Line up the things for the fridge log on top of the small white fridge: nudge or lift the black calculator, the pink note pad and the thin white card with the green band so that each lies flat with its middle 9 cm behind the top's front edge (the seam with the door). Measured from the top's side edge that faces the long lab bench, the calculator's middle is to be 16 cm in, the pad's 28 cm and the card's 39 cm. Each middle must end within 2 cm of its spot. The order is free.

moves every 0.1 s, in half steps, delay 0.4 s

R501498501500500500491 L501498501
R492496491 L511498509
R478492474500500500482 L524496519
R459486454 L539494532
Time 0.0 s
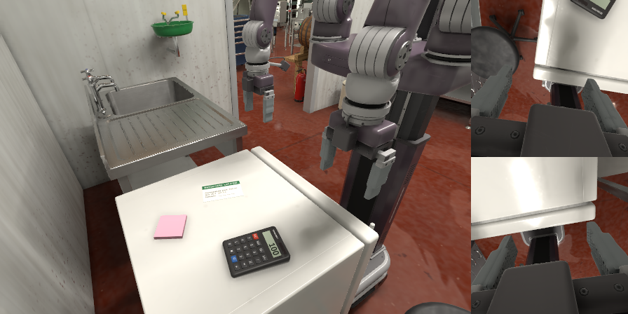C534 R511582432500600500450500587094e538464452 L547578342500600500451500587094e578463365

R441482435500500500482 L551492542
R434480425 L553492541
R431478422500500500491 L543494534
R439482431 L525496520
R453486448 L512498510
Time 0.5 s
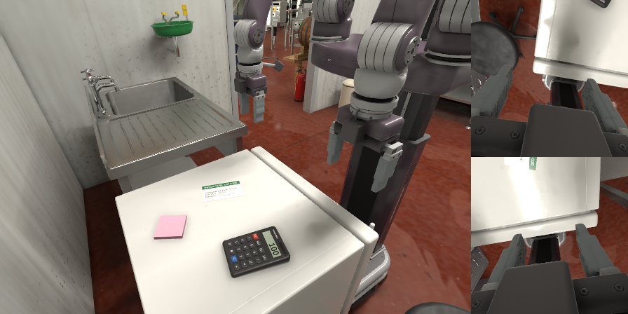C534 R504580424500600500450500587053e536465449 L553578347499600500451500587094e580460367

R474492470
R492494488
R500496500
hold
hold
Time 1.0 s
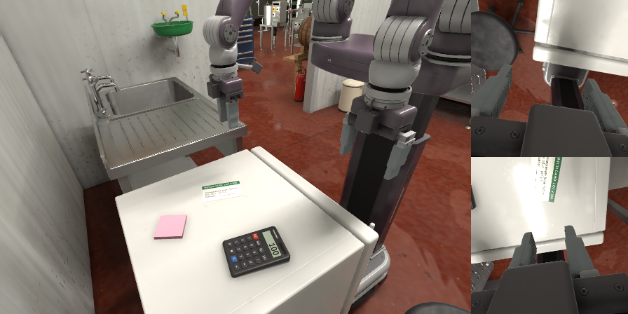C534 R488576406501600501450500587040e529474441 L561577353499600500451500587094e584456370

hold
hold
L500496503
R501498504
hold
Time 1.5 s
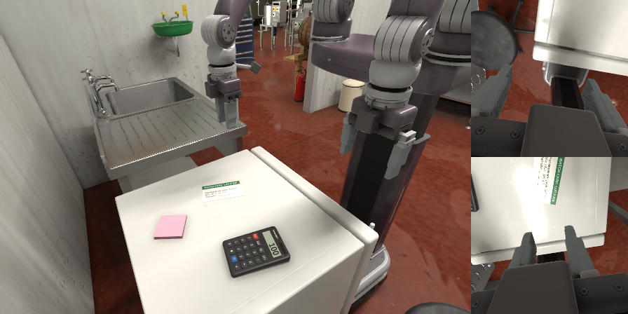C534 R488576405500600500450500587040e529474440 L561577353500600500451500587094e584456370

hold
hold
L501500501
R501506501e500508500 L501506501e499508499
R501516501e500520500 L501516501e499520499
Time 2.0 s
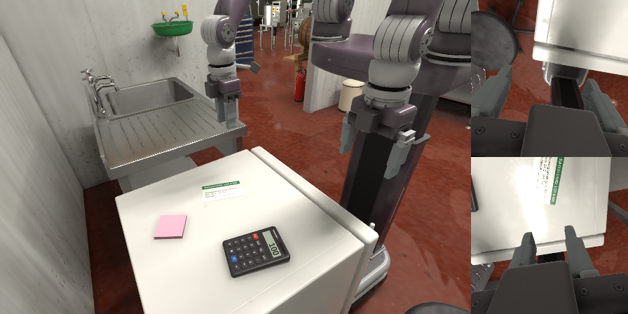C534 R487576405500600500450500587040e529474440 L561576353500600500451500587094e585456370

R501528501e500532500 L501528501e500532500
R501538501e500540500 L501538501e499540499
R503548503e499546499 L501546501e494546497
R501550501e497548497 L501550501e493550496
R501542501e499544499 L501544501e497546497
R501538501e500542500 L501538501e500540500
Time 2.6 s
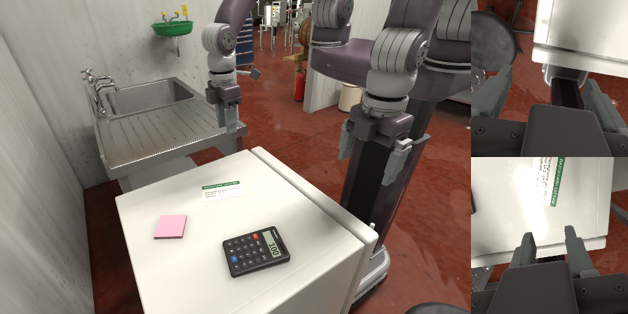C534 R487581405500600500450500587040e528478440 L561582353500600500451500587094e584460370

R503538503e500542500 L503536503e500540500
R503540503e500542500 L503538503e500542500
R501538501e500542500 L501540501e500542500
R501540501e500544500 L501540501e500544500
R501542501e500544500 L501540501e499544499
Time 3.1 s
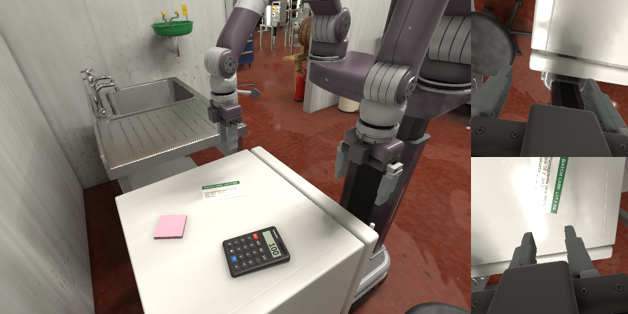C534 R487592405500600500450500587040e528491440 L561594353500600500451500587094e583472369

R501538501e499542499 L501538501e497542500
R501536501e499540499 L501538501e497542500
R501538501e499540501 L501538501e500540500
R501540501e499542501 L501538501e500542500
R501538501e500542500 L500536503e500540500
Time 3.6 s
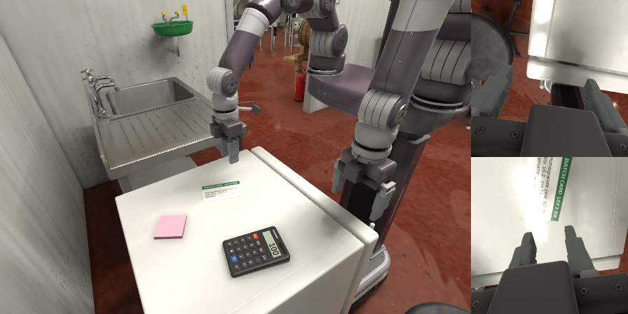C534 R488605405500600500450500587040e528502440 L561606353500600500451500587094e584484370

R501530501e501536501 L500530503e503536503
R501518501e503526503 L501520501e504526504
Le503512503
R501500501
hold
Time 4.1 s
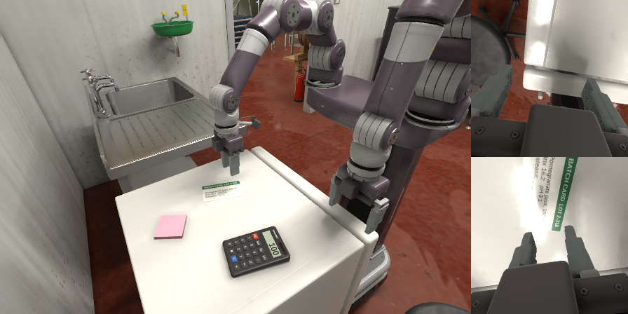C534 R488616405500600500450500587040e528514440 L561617353500600500451500587094e584495370

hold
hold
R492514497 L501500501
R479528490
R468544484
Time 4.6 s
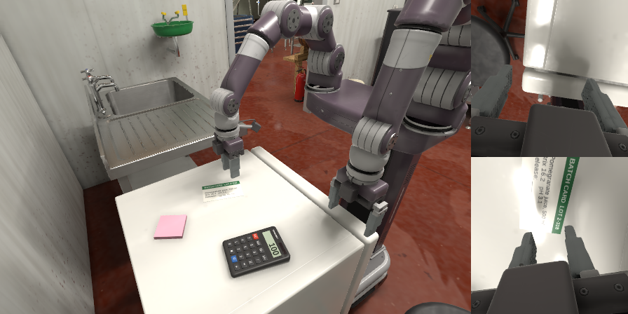C534 R488618405500600500450500587040e529517440 L561619353500600500451500587094e585498370

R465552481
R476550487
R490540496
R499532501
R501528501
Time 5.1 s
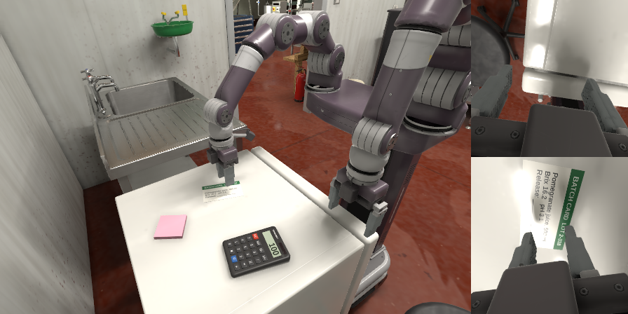C534 R483624403500600501450500587040e525524438 L561619353500600500451500587094e584498370

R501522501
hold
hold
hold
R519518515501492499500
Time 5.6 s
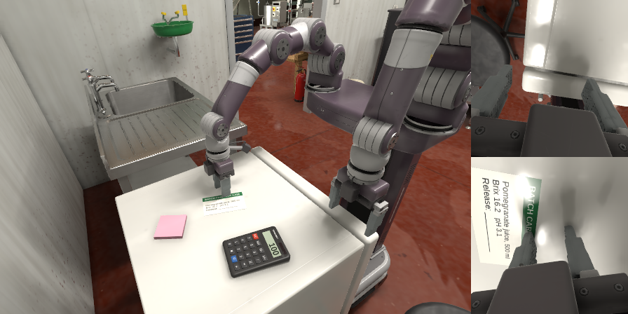C534 R480633401499600499450500587040e522533436 L562619354499600500451500587094e584498370

R538514528501484499500
R557514542503478497500
R567514550504474499500
R571514554504472499500
R571514554501472499500
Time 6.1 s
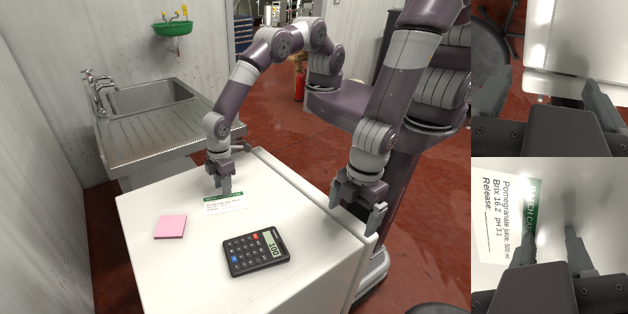C534 R481633401499600499447501585040e522532436 L561619353500600500451500587094e584498370

R568514551503472497500
R567514550504474499500
R561514547504476499500
R553514541504480499500
R535514528504488499500
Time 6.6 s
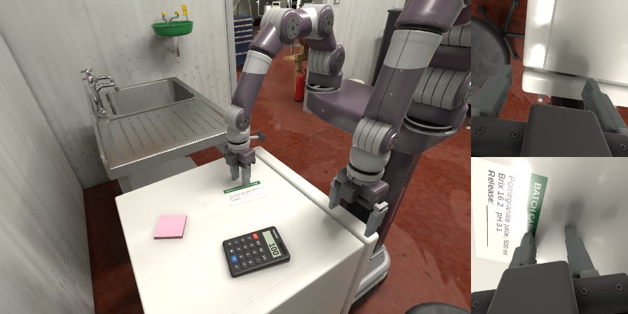C534 R496633412499600498428501570040e528521440 L561619353500600500451500587094e584498370

hold
hold
hold
R511492512
R508468509
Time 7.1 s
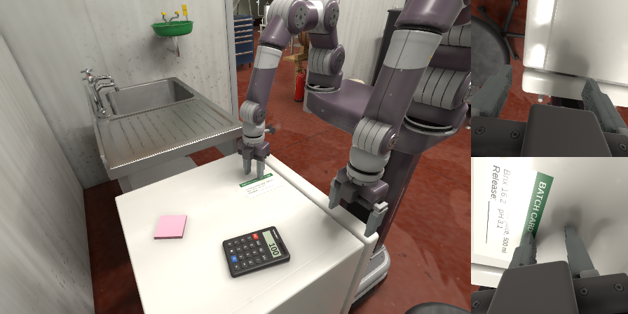C534 R506633419499600498418500557040e533516443 L561619353500600500451500587094e584498370

R493436496
R481424483500502500500
R456446459500506500500
R431472439501510499497
R418488429501510499500
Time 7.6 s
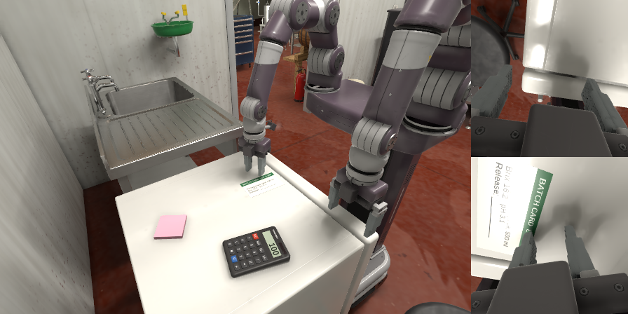C534 R507630420500600500418500557040e535513444 L561619353500600500451500587094e584498370

R417492427499512501500
R420492427496512504500
R420490427493510507500
R420492427487510515500
R418494426481512521500
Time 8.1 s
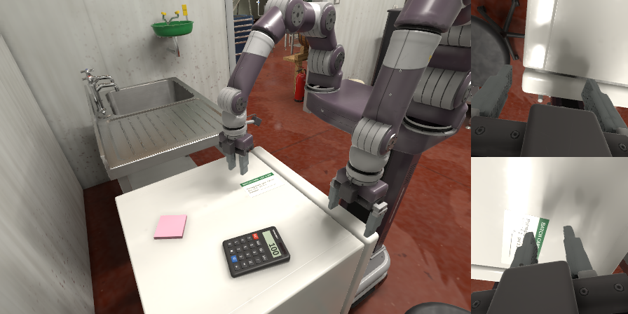C534 R491618406501600501422500563037e531514441 L561619353500600500451500587094e584498370

R418492426478512521497
R424492432478510521500
R438494446480508519500
R458494462484506518500
R478494480490502512500
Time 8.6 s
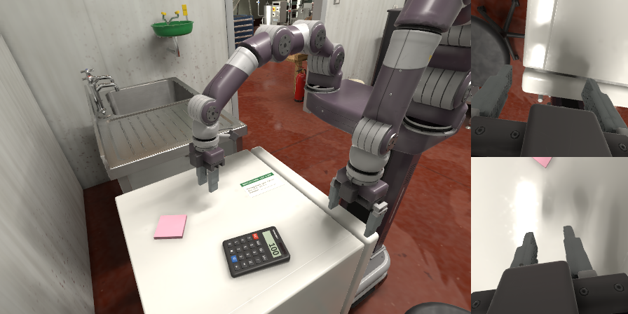C534 R469616386490599491430499571037e523530433 L561619353500600500451500587094e585498370

R493496493494500506500
hold
hold
R515498522506500494500 L488498520500500500496
R534498545510500488500 L472498540500500500487
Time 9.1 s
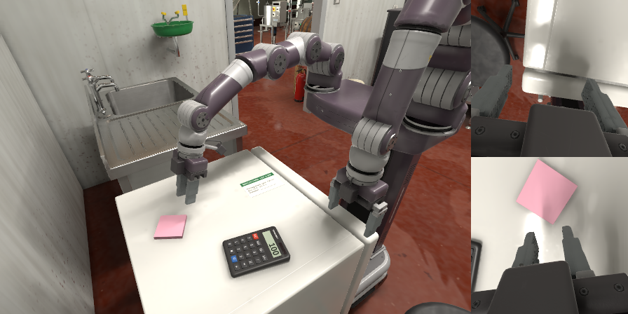C534 R456615375477595480433500575034e520541430 L561619353500600500451500587094e585498370

R554498568515500483500 L458496563
R567496585517500481500 L446494579500500500491
R574496595519500479500 L439494589
R577498598519500479500 L436496592500500500490
R577498595513500485500 L436496592
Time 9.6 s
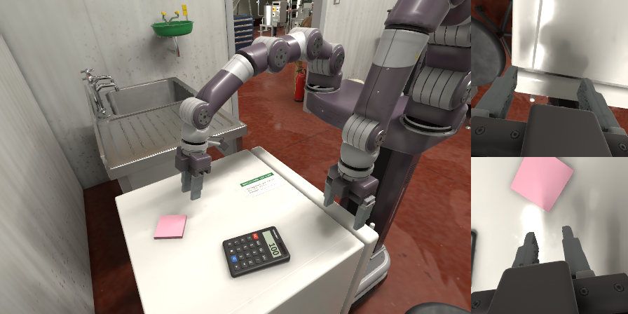C534 R461615380482597484433500575034e520537432 L557619359500600500451500587081e583498373

R577498595 L436496592501500501491
R578496597 L436496595
R578496597500500500500 L437496593501500501491
R577498595 L437496588
R577498595 L442496584503500500496
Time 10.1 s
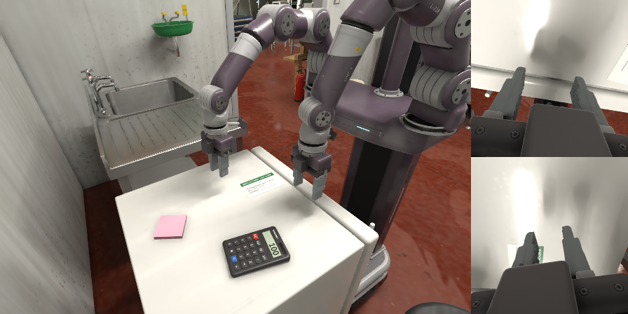C534 R481615405497600497433500575034e526519440 L540618383501600499450501587053e574500388

R576498594500500500500 L453496567
R577498592 L468498547
R579498591 L484498524
R573498585501500501500 L496498507
R558498569
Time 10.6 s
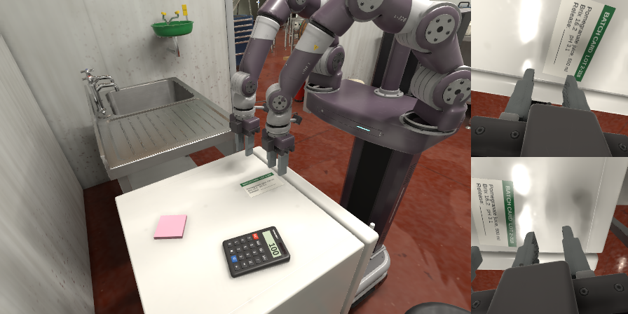C534 R501615431496600496433500575034e537503455 L523617407501600499450501587040e566505403

R543498550
R523500527
hold
hold
R503498500500500500500
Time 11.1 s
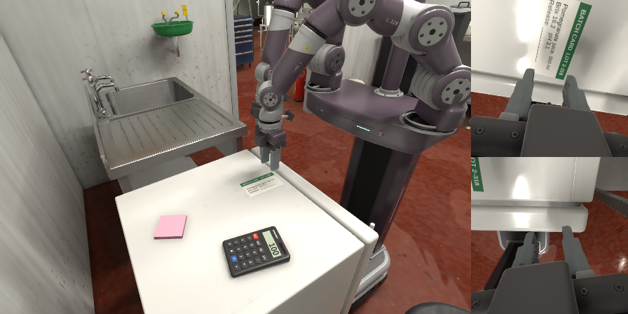C534 R519615453495600495434500575034e548495468 L519617412501600500450501587040e564507407

hold
hold
hold
hold
R503498497 L504498499
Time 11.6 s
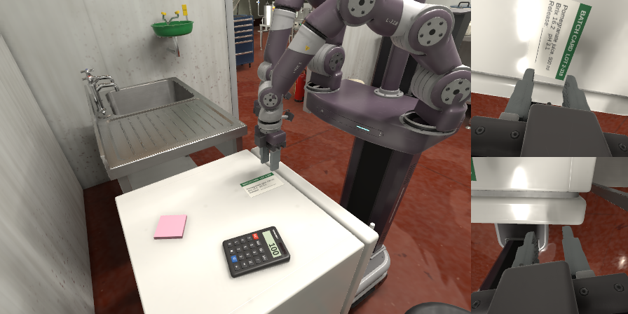C534 R521615455495600496434500575034e549494469 L519617412501600500450500587040e564507406

L506498497
hold
hold
hold
L492512494
L482528490
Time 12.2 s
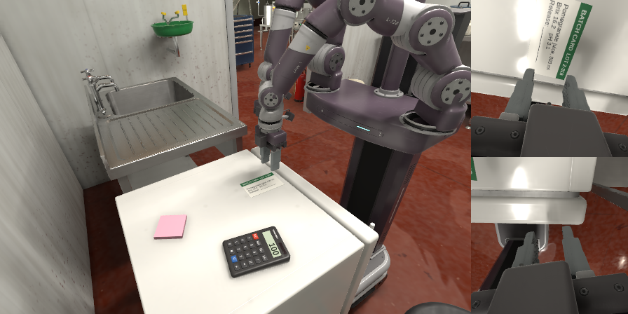C534 R521615455495600496433500575034e549494469 L520617411501600500450500587040e564507406

L473542487
L471550484
L482546490
L493540496500500503500
L500532500
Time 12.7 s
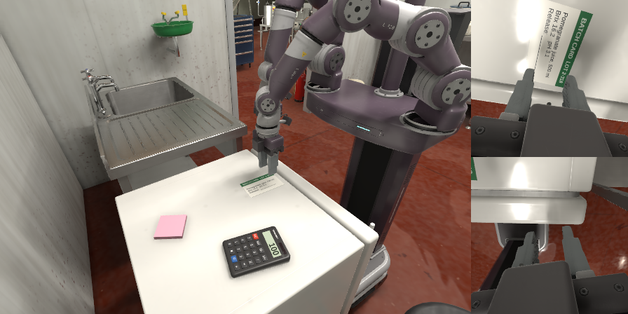C534 R521615455495600496433500575034e549494469 L517621410501600500450501587040e561510406

L503526500
L503514500
hold
hold
L494512511500498500500
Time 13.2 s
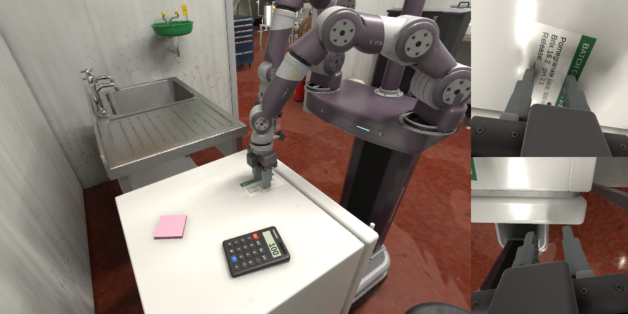C534 R521615455495600496433500575034e549494469 L513633408500600500450500587040e555520405

L487512527500494500500
L478514541500492500500
L473514547499490499500
L476514545499490499500
L482514536500492500500
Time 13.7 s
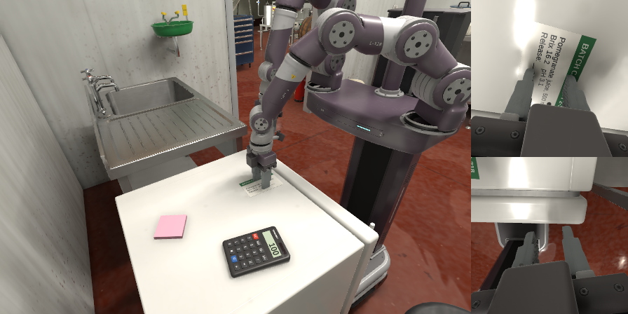C534 R521615455495600496433500575034e549494469 L512633410499600500449500586040e555521405

L492514521
L500514508
hold
hold
L503486503
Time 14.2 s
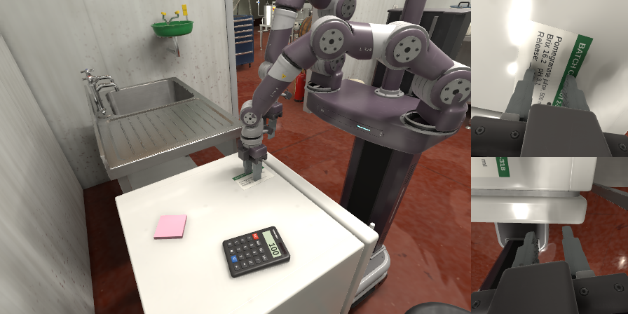C534 R521615455495600496433500575034e549494469 L505633420499600500443500582039e553526411

L503458500501500499505
L499432479500494500500
L500424450500488500512
L501448414500482500500
L498478385500476500508
L497494373499474499500
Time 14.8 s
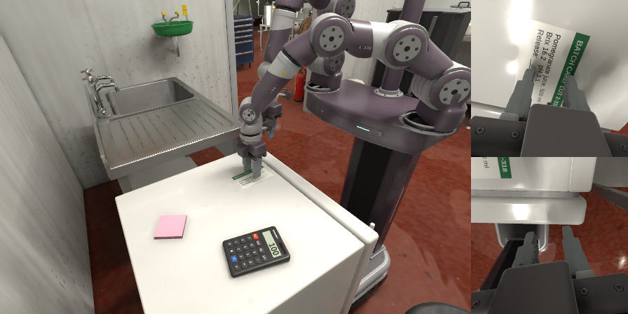C534 R520615455495600496434500575034e549494469 L505629420500600500443500582040e554523412

L496496371499472499508
L497494373500472500500
L497492373500472500508
L499494371497472500500
L497496373496472501508
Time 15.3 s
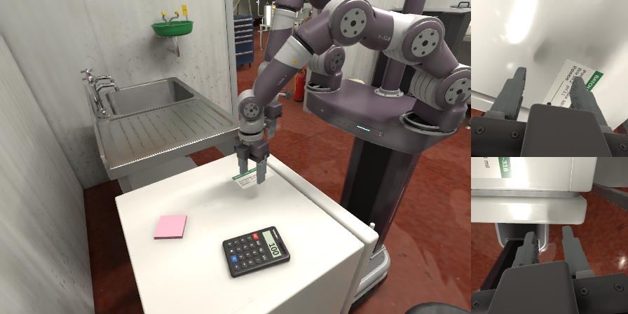C534 R521615455495600496433500575034e549494469 L504618396500600500429500570060e557516397

L496496374493472504500
L497496378487474507504
L498494400486480505500
L500496428487484504500
L499498462
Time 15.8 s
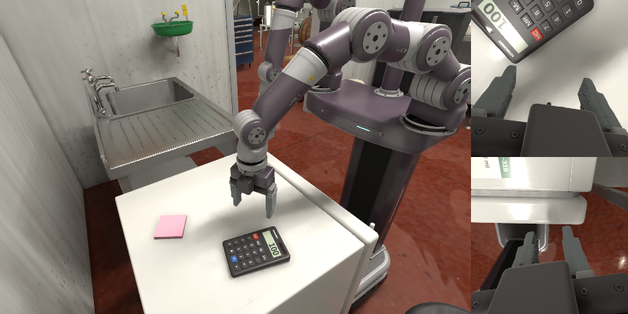C534 R521615455495600496433500575034e549494469 L502617361500600500413500549084e557520378

L500498489496498501500
hold
hold
L503498500
L500500497499500501500
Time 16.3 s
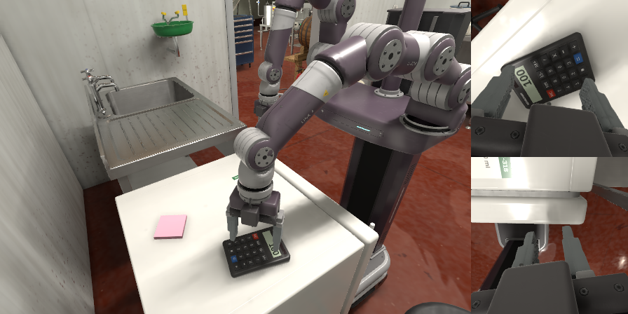C534 R521615455495600496433500575034e549494469 L501616338497600491406500534088e558525369

L489506486494500503500
L474512473489500503500
L457522458484500504500
L452530452483500508500
L467540465487502507500
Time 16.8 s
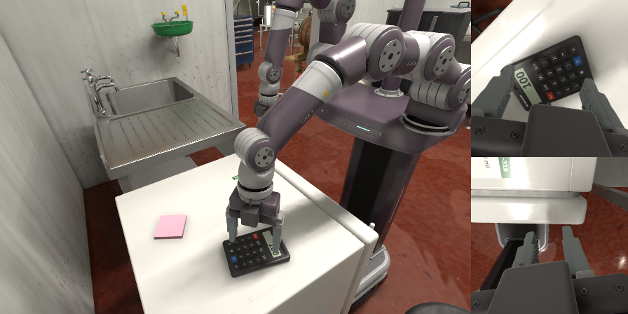C534 R521615455495600496433500575034e549494469 L501617337496599489406500533088e558525369

L486544483
L496542496
L500538500
L501522501
hold
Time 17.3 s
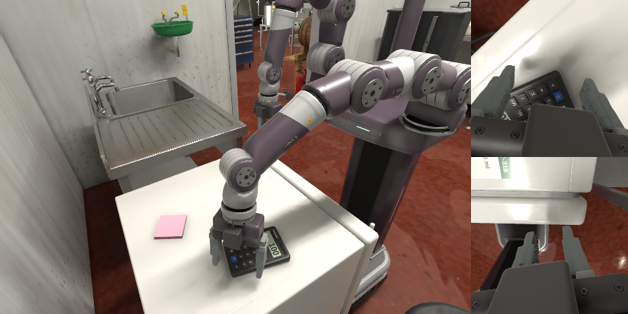C534 R521615455495600496433500575034e549494469 L491625328493597478406500534088e554540367

L501498501
hold
L503498500
hold
L506498506503500500500
L512498519509500497500
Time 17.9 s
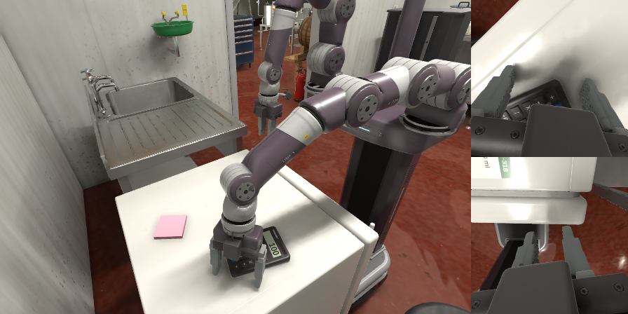C534 R521615455495600496433500575034e549494469 L490632327492597478406500534088e553548367

L522500526511498495500
L532500530514496495500
L542500532517492495500
L554500534521490493500
L560500534521488493500
L559500535514488495500
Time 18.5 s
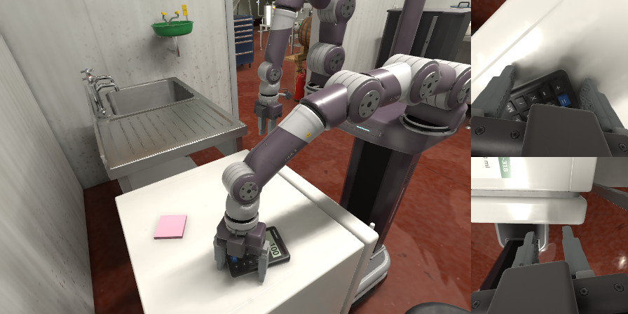C534 R521615455495600496433500575034e549494469 L494632331495599484406500533088e553545367

L559498535509488497500
L557496537504490499500
L557498537501490499500
L556498538500488500500
L554498539500488500500
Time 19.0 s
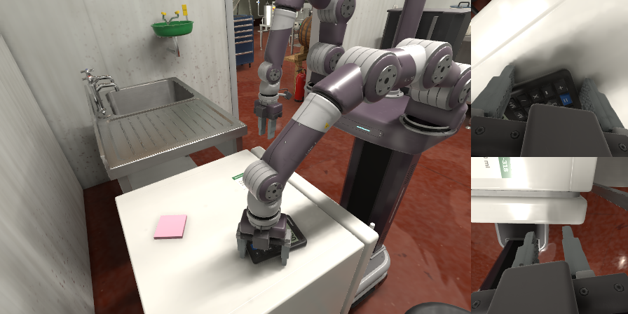C534 R521615455495600496433500575034e549494469 L507633340500600499403500524088e557534365

L553498541500488497500
L546498536500490497500
L540498531501492499500
L528498520
L511498509500498500500
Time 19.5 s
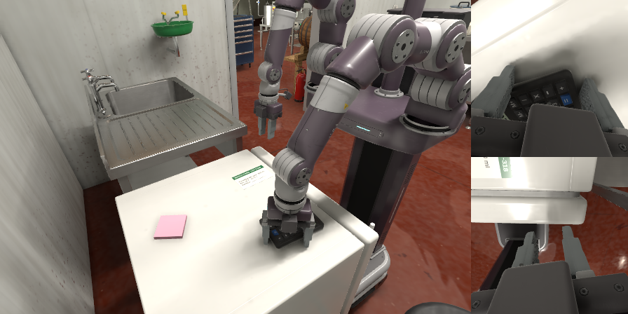C534 R521615455495600496433500575034e549494469 L523632351499600500401499513088e562522369

hold
hold
hold
hold
L501498501
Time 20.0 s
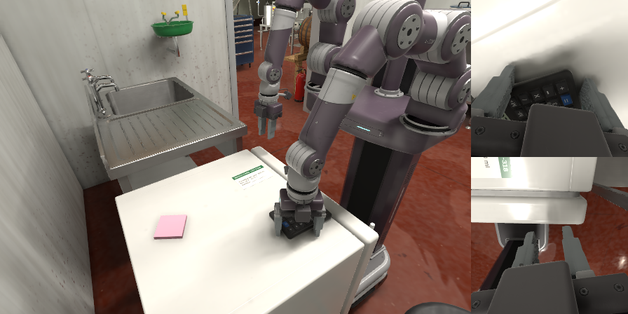C534 R521615455495600496433500575034e549494469 L530632356500600500400500507088e565517372

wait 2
R488498481 L499482493
R468498458 L499462484
R451500437501500499500 L507444487
R438500421 L517434495
R430498412501500499500 L531448504
R427498409 L539474509
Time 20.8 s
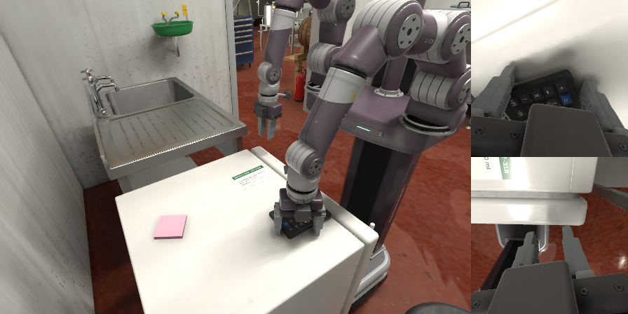C534 R520615453495600496434500575034e549494468 L530631356500600500400500507088e565516372

R427500406 L527492508
R427500406499500499500
R426500408
R426498408500500500500
R429498408499500501500
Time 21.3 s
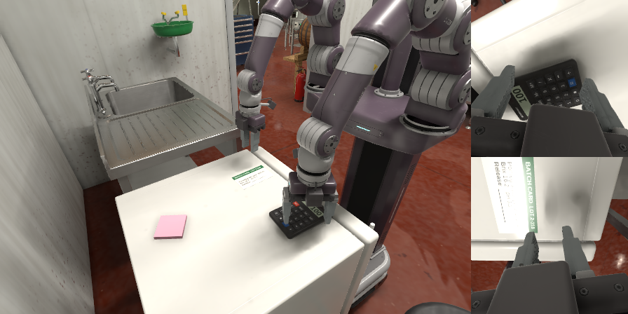C534 R502615432497600498433499575034e538501456 L536618355500600500400500507088e573505374

R429498408496500504500
R427500409490500512500
R426500408484500518500
R426498408480500522500
R431498414480500522500
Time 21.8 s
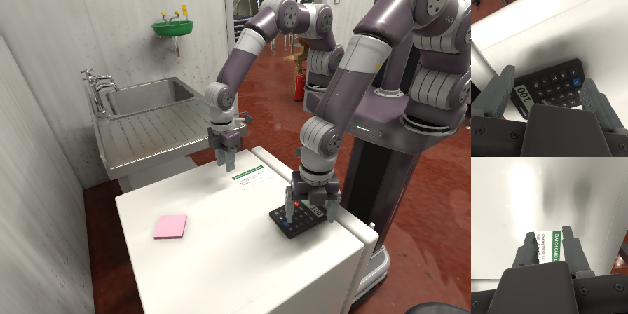C534 R484615409499600499433500575034e527517442 L536618355500600500400500507088e573505374

R445498431481500521500
R460498452483500517500
R478496474488500511500
hold
hold
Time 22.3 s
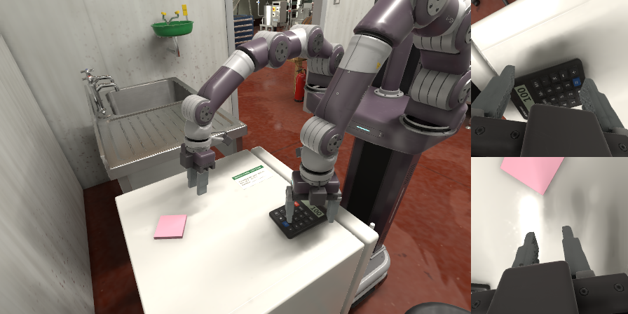C534 R462615381484598487434499575034e520536432 L537618355500600500400500507088e574505374

R501498501
R500502500499500501500 L501498501
R489514491493500507500
R476530481487500515500
R465546472480500522500
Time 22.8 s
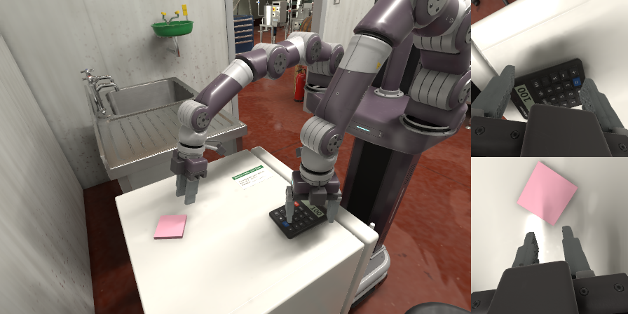C534 R456615374476595479434500575034e520541431 L537618355500600500400500507088e574505374

R461554468477500525500
R472552480483500519500
R490540493490500512500
R500522500
hold
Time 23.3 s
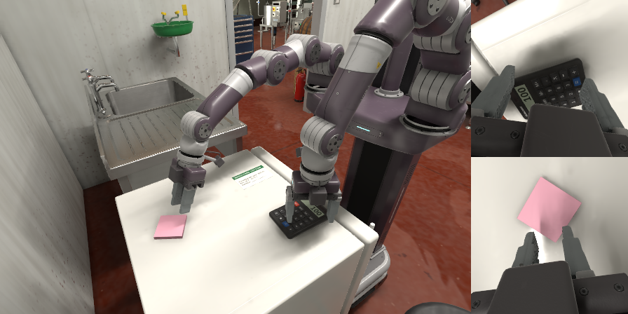C534 R451621370467590471434500575034e519547430 L537618355500600500400500507088e574505374

R504516504
hold
R507516504503498497500
R524516510509494489500
R545516521517490481500
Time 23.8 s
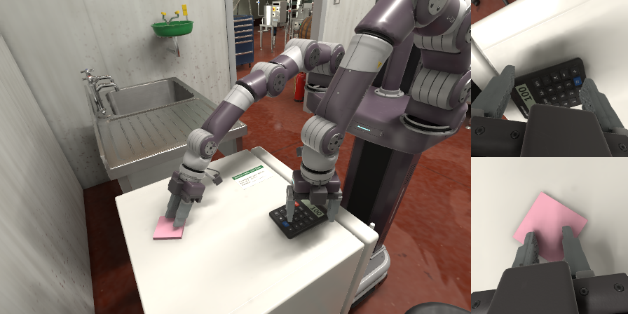C534 R447628367458583463434500575034e519554430 L537618355500600500400500507088e573505374

R562518530523488475500
R570518533526486472500
R577518534530484471500
R577518534530484474500
R578518536527482477500
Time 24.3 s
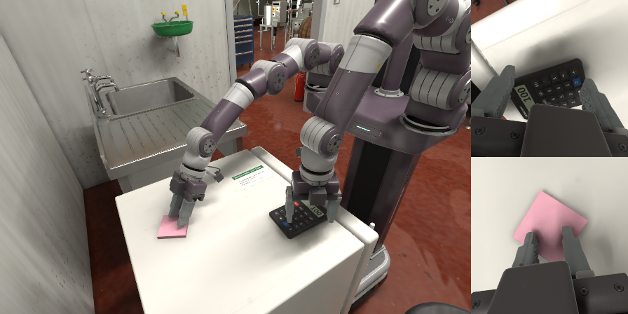C534 R451629368464587466431500572034e519552430 L537618355500600500400500507088e573505374

R581516539525482479500
R583516537522484482500
R581516539517484486500
R581514539514482489500
R581514539512482492500
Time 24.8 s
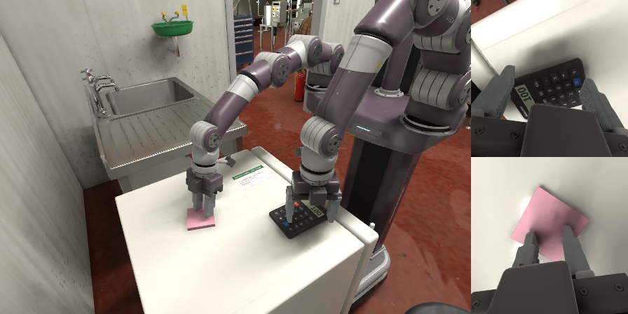C534 R469630375488598485421499561034e522546428 L537618355500600500400500507088e573505374

R581514539509482495500
R581512539504482496500
R580512537501484499500
R578512536501484499500
R577512537501482499500
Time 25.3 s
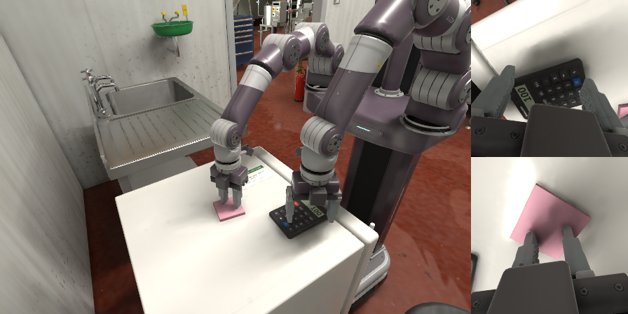C534 R489630384499600498412500548034e528534427 L537618355500600500400500507088e573505374

R577512537501482499500
R571512534501486499500
R562512533503488497500
R538512522503492497500
hold
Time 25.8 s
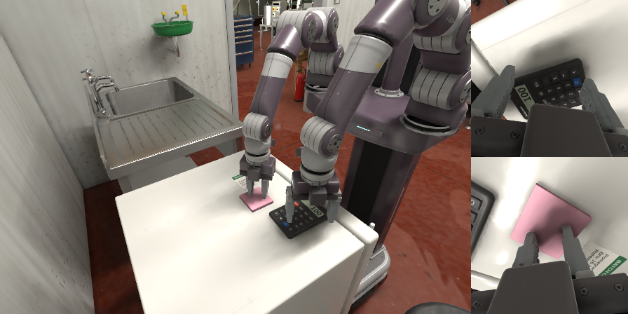C534 R509630392499600499406500533033e538521430 L537618355500600500400500507088e573505374

hold
hold
R507486507
R505456509501500499510
R507424510
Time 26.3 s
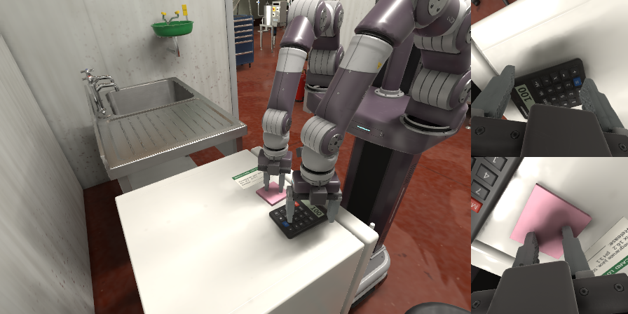C534 R521631397500600499403500524033e543517431 L537618355500600500400500507088e573505374

R514406520500500500540
R526400539500500500533
R536408555501500499522
R534426550501500499500
R526446539
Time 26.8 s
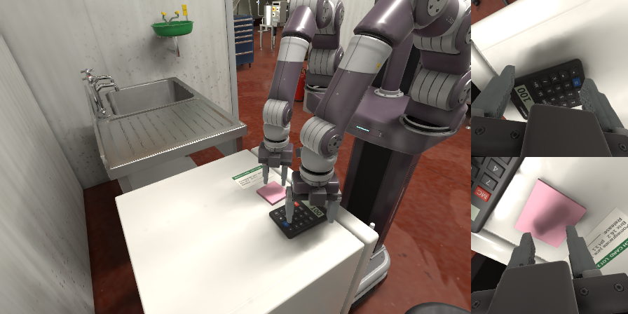C534 R522622398500600500403500524043e546510434 L536618355500600500400500507088e574505374

R515472522
hold
hold
hold
hold
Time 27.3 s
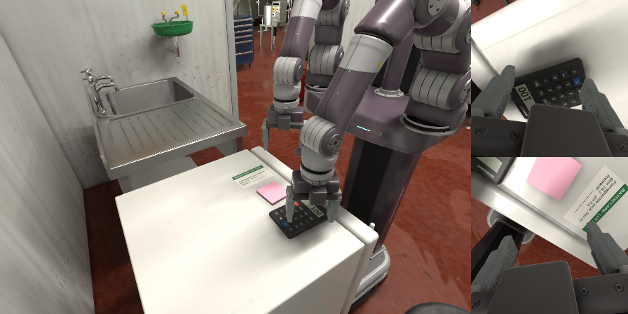C534 R529600409500600499403500524094e556493450 L537618355500600500400500507088e573505374

hold
R501498504
hold
hold
hold
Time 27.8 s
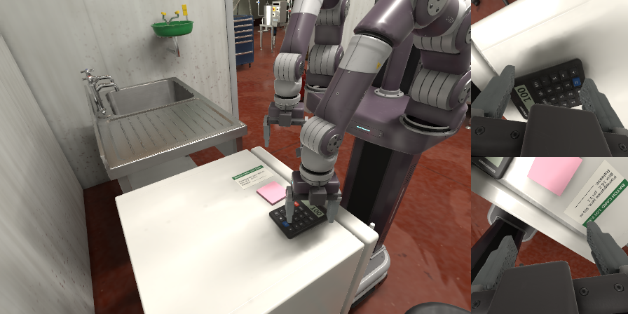C534 R530599410500600500403500524094e557492451 L537618355500600500400500507088e573505374

L513462493500500500506
L526424486
R503498503 L546414484
L563422482
L560444487
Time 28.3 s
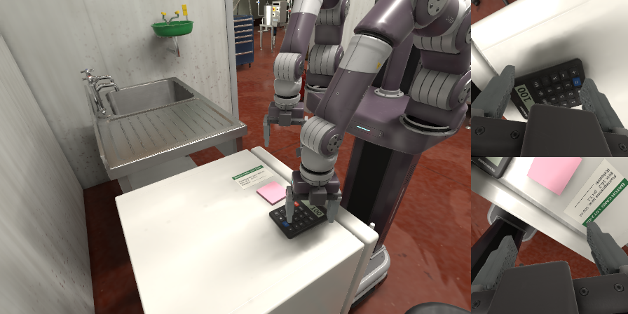C534 R530599410500600500403500524094e557492451 L537617355500600500400500507090e573505374

L548464493
L528482498
hold
hold
hold
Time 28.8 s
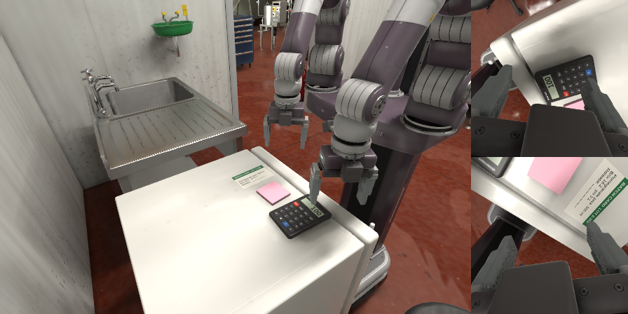C534 R530599410500600500403500524094e557492451 L550599350499600500400499507094e589491376

hold
hold
hold
hold
hold
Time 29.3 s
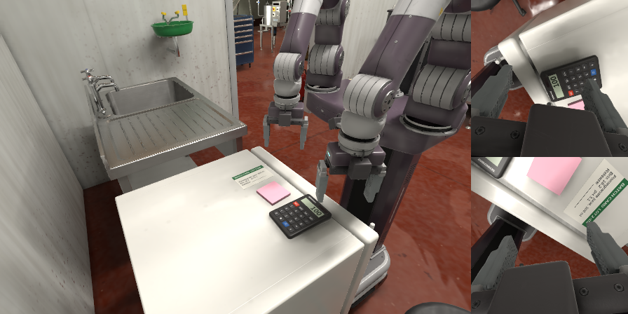C534 R530599410500600500403500524094e556492451 L552597350500600500400500507094e591490377

hold
hold
hold
hold
hold
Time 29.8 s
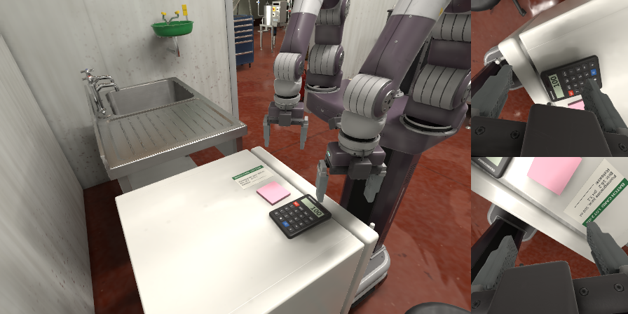C534 R530599410500600500403500524094e556492451 L552597350500600500400500507094e591490377

done
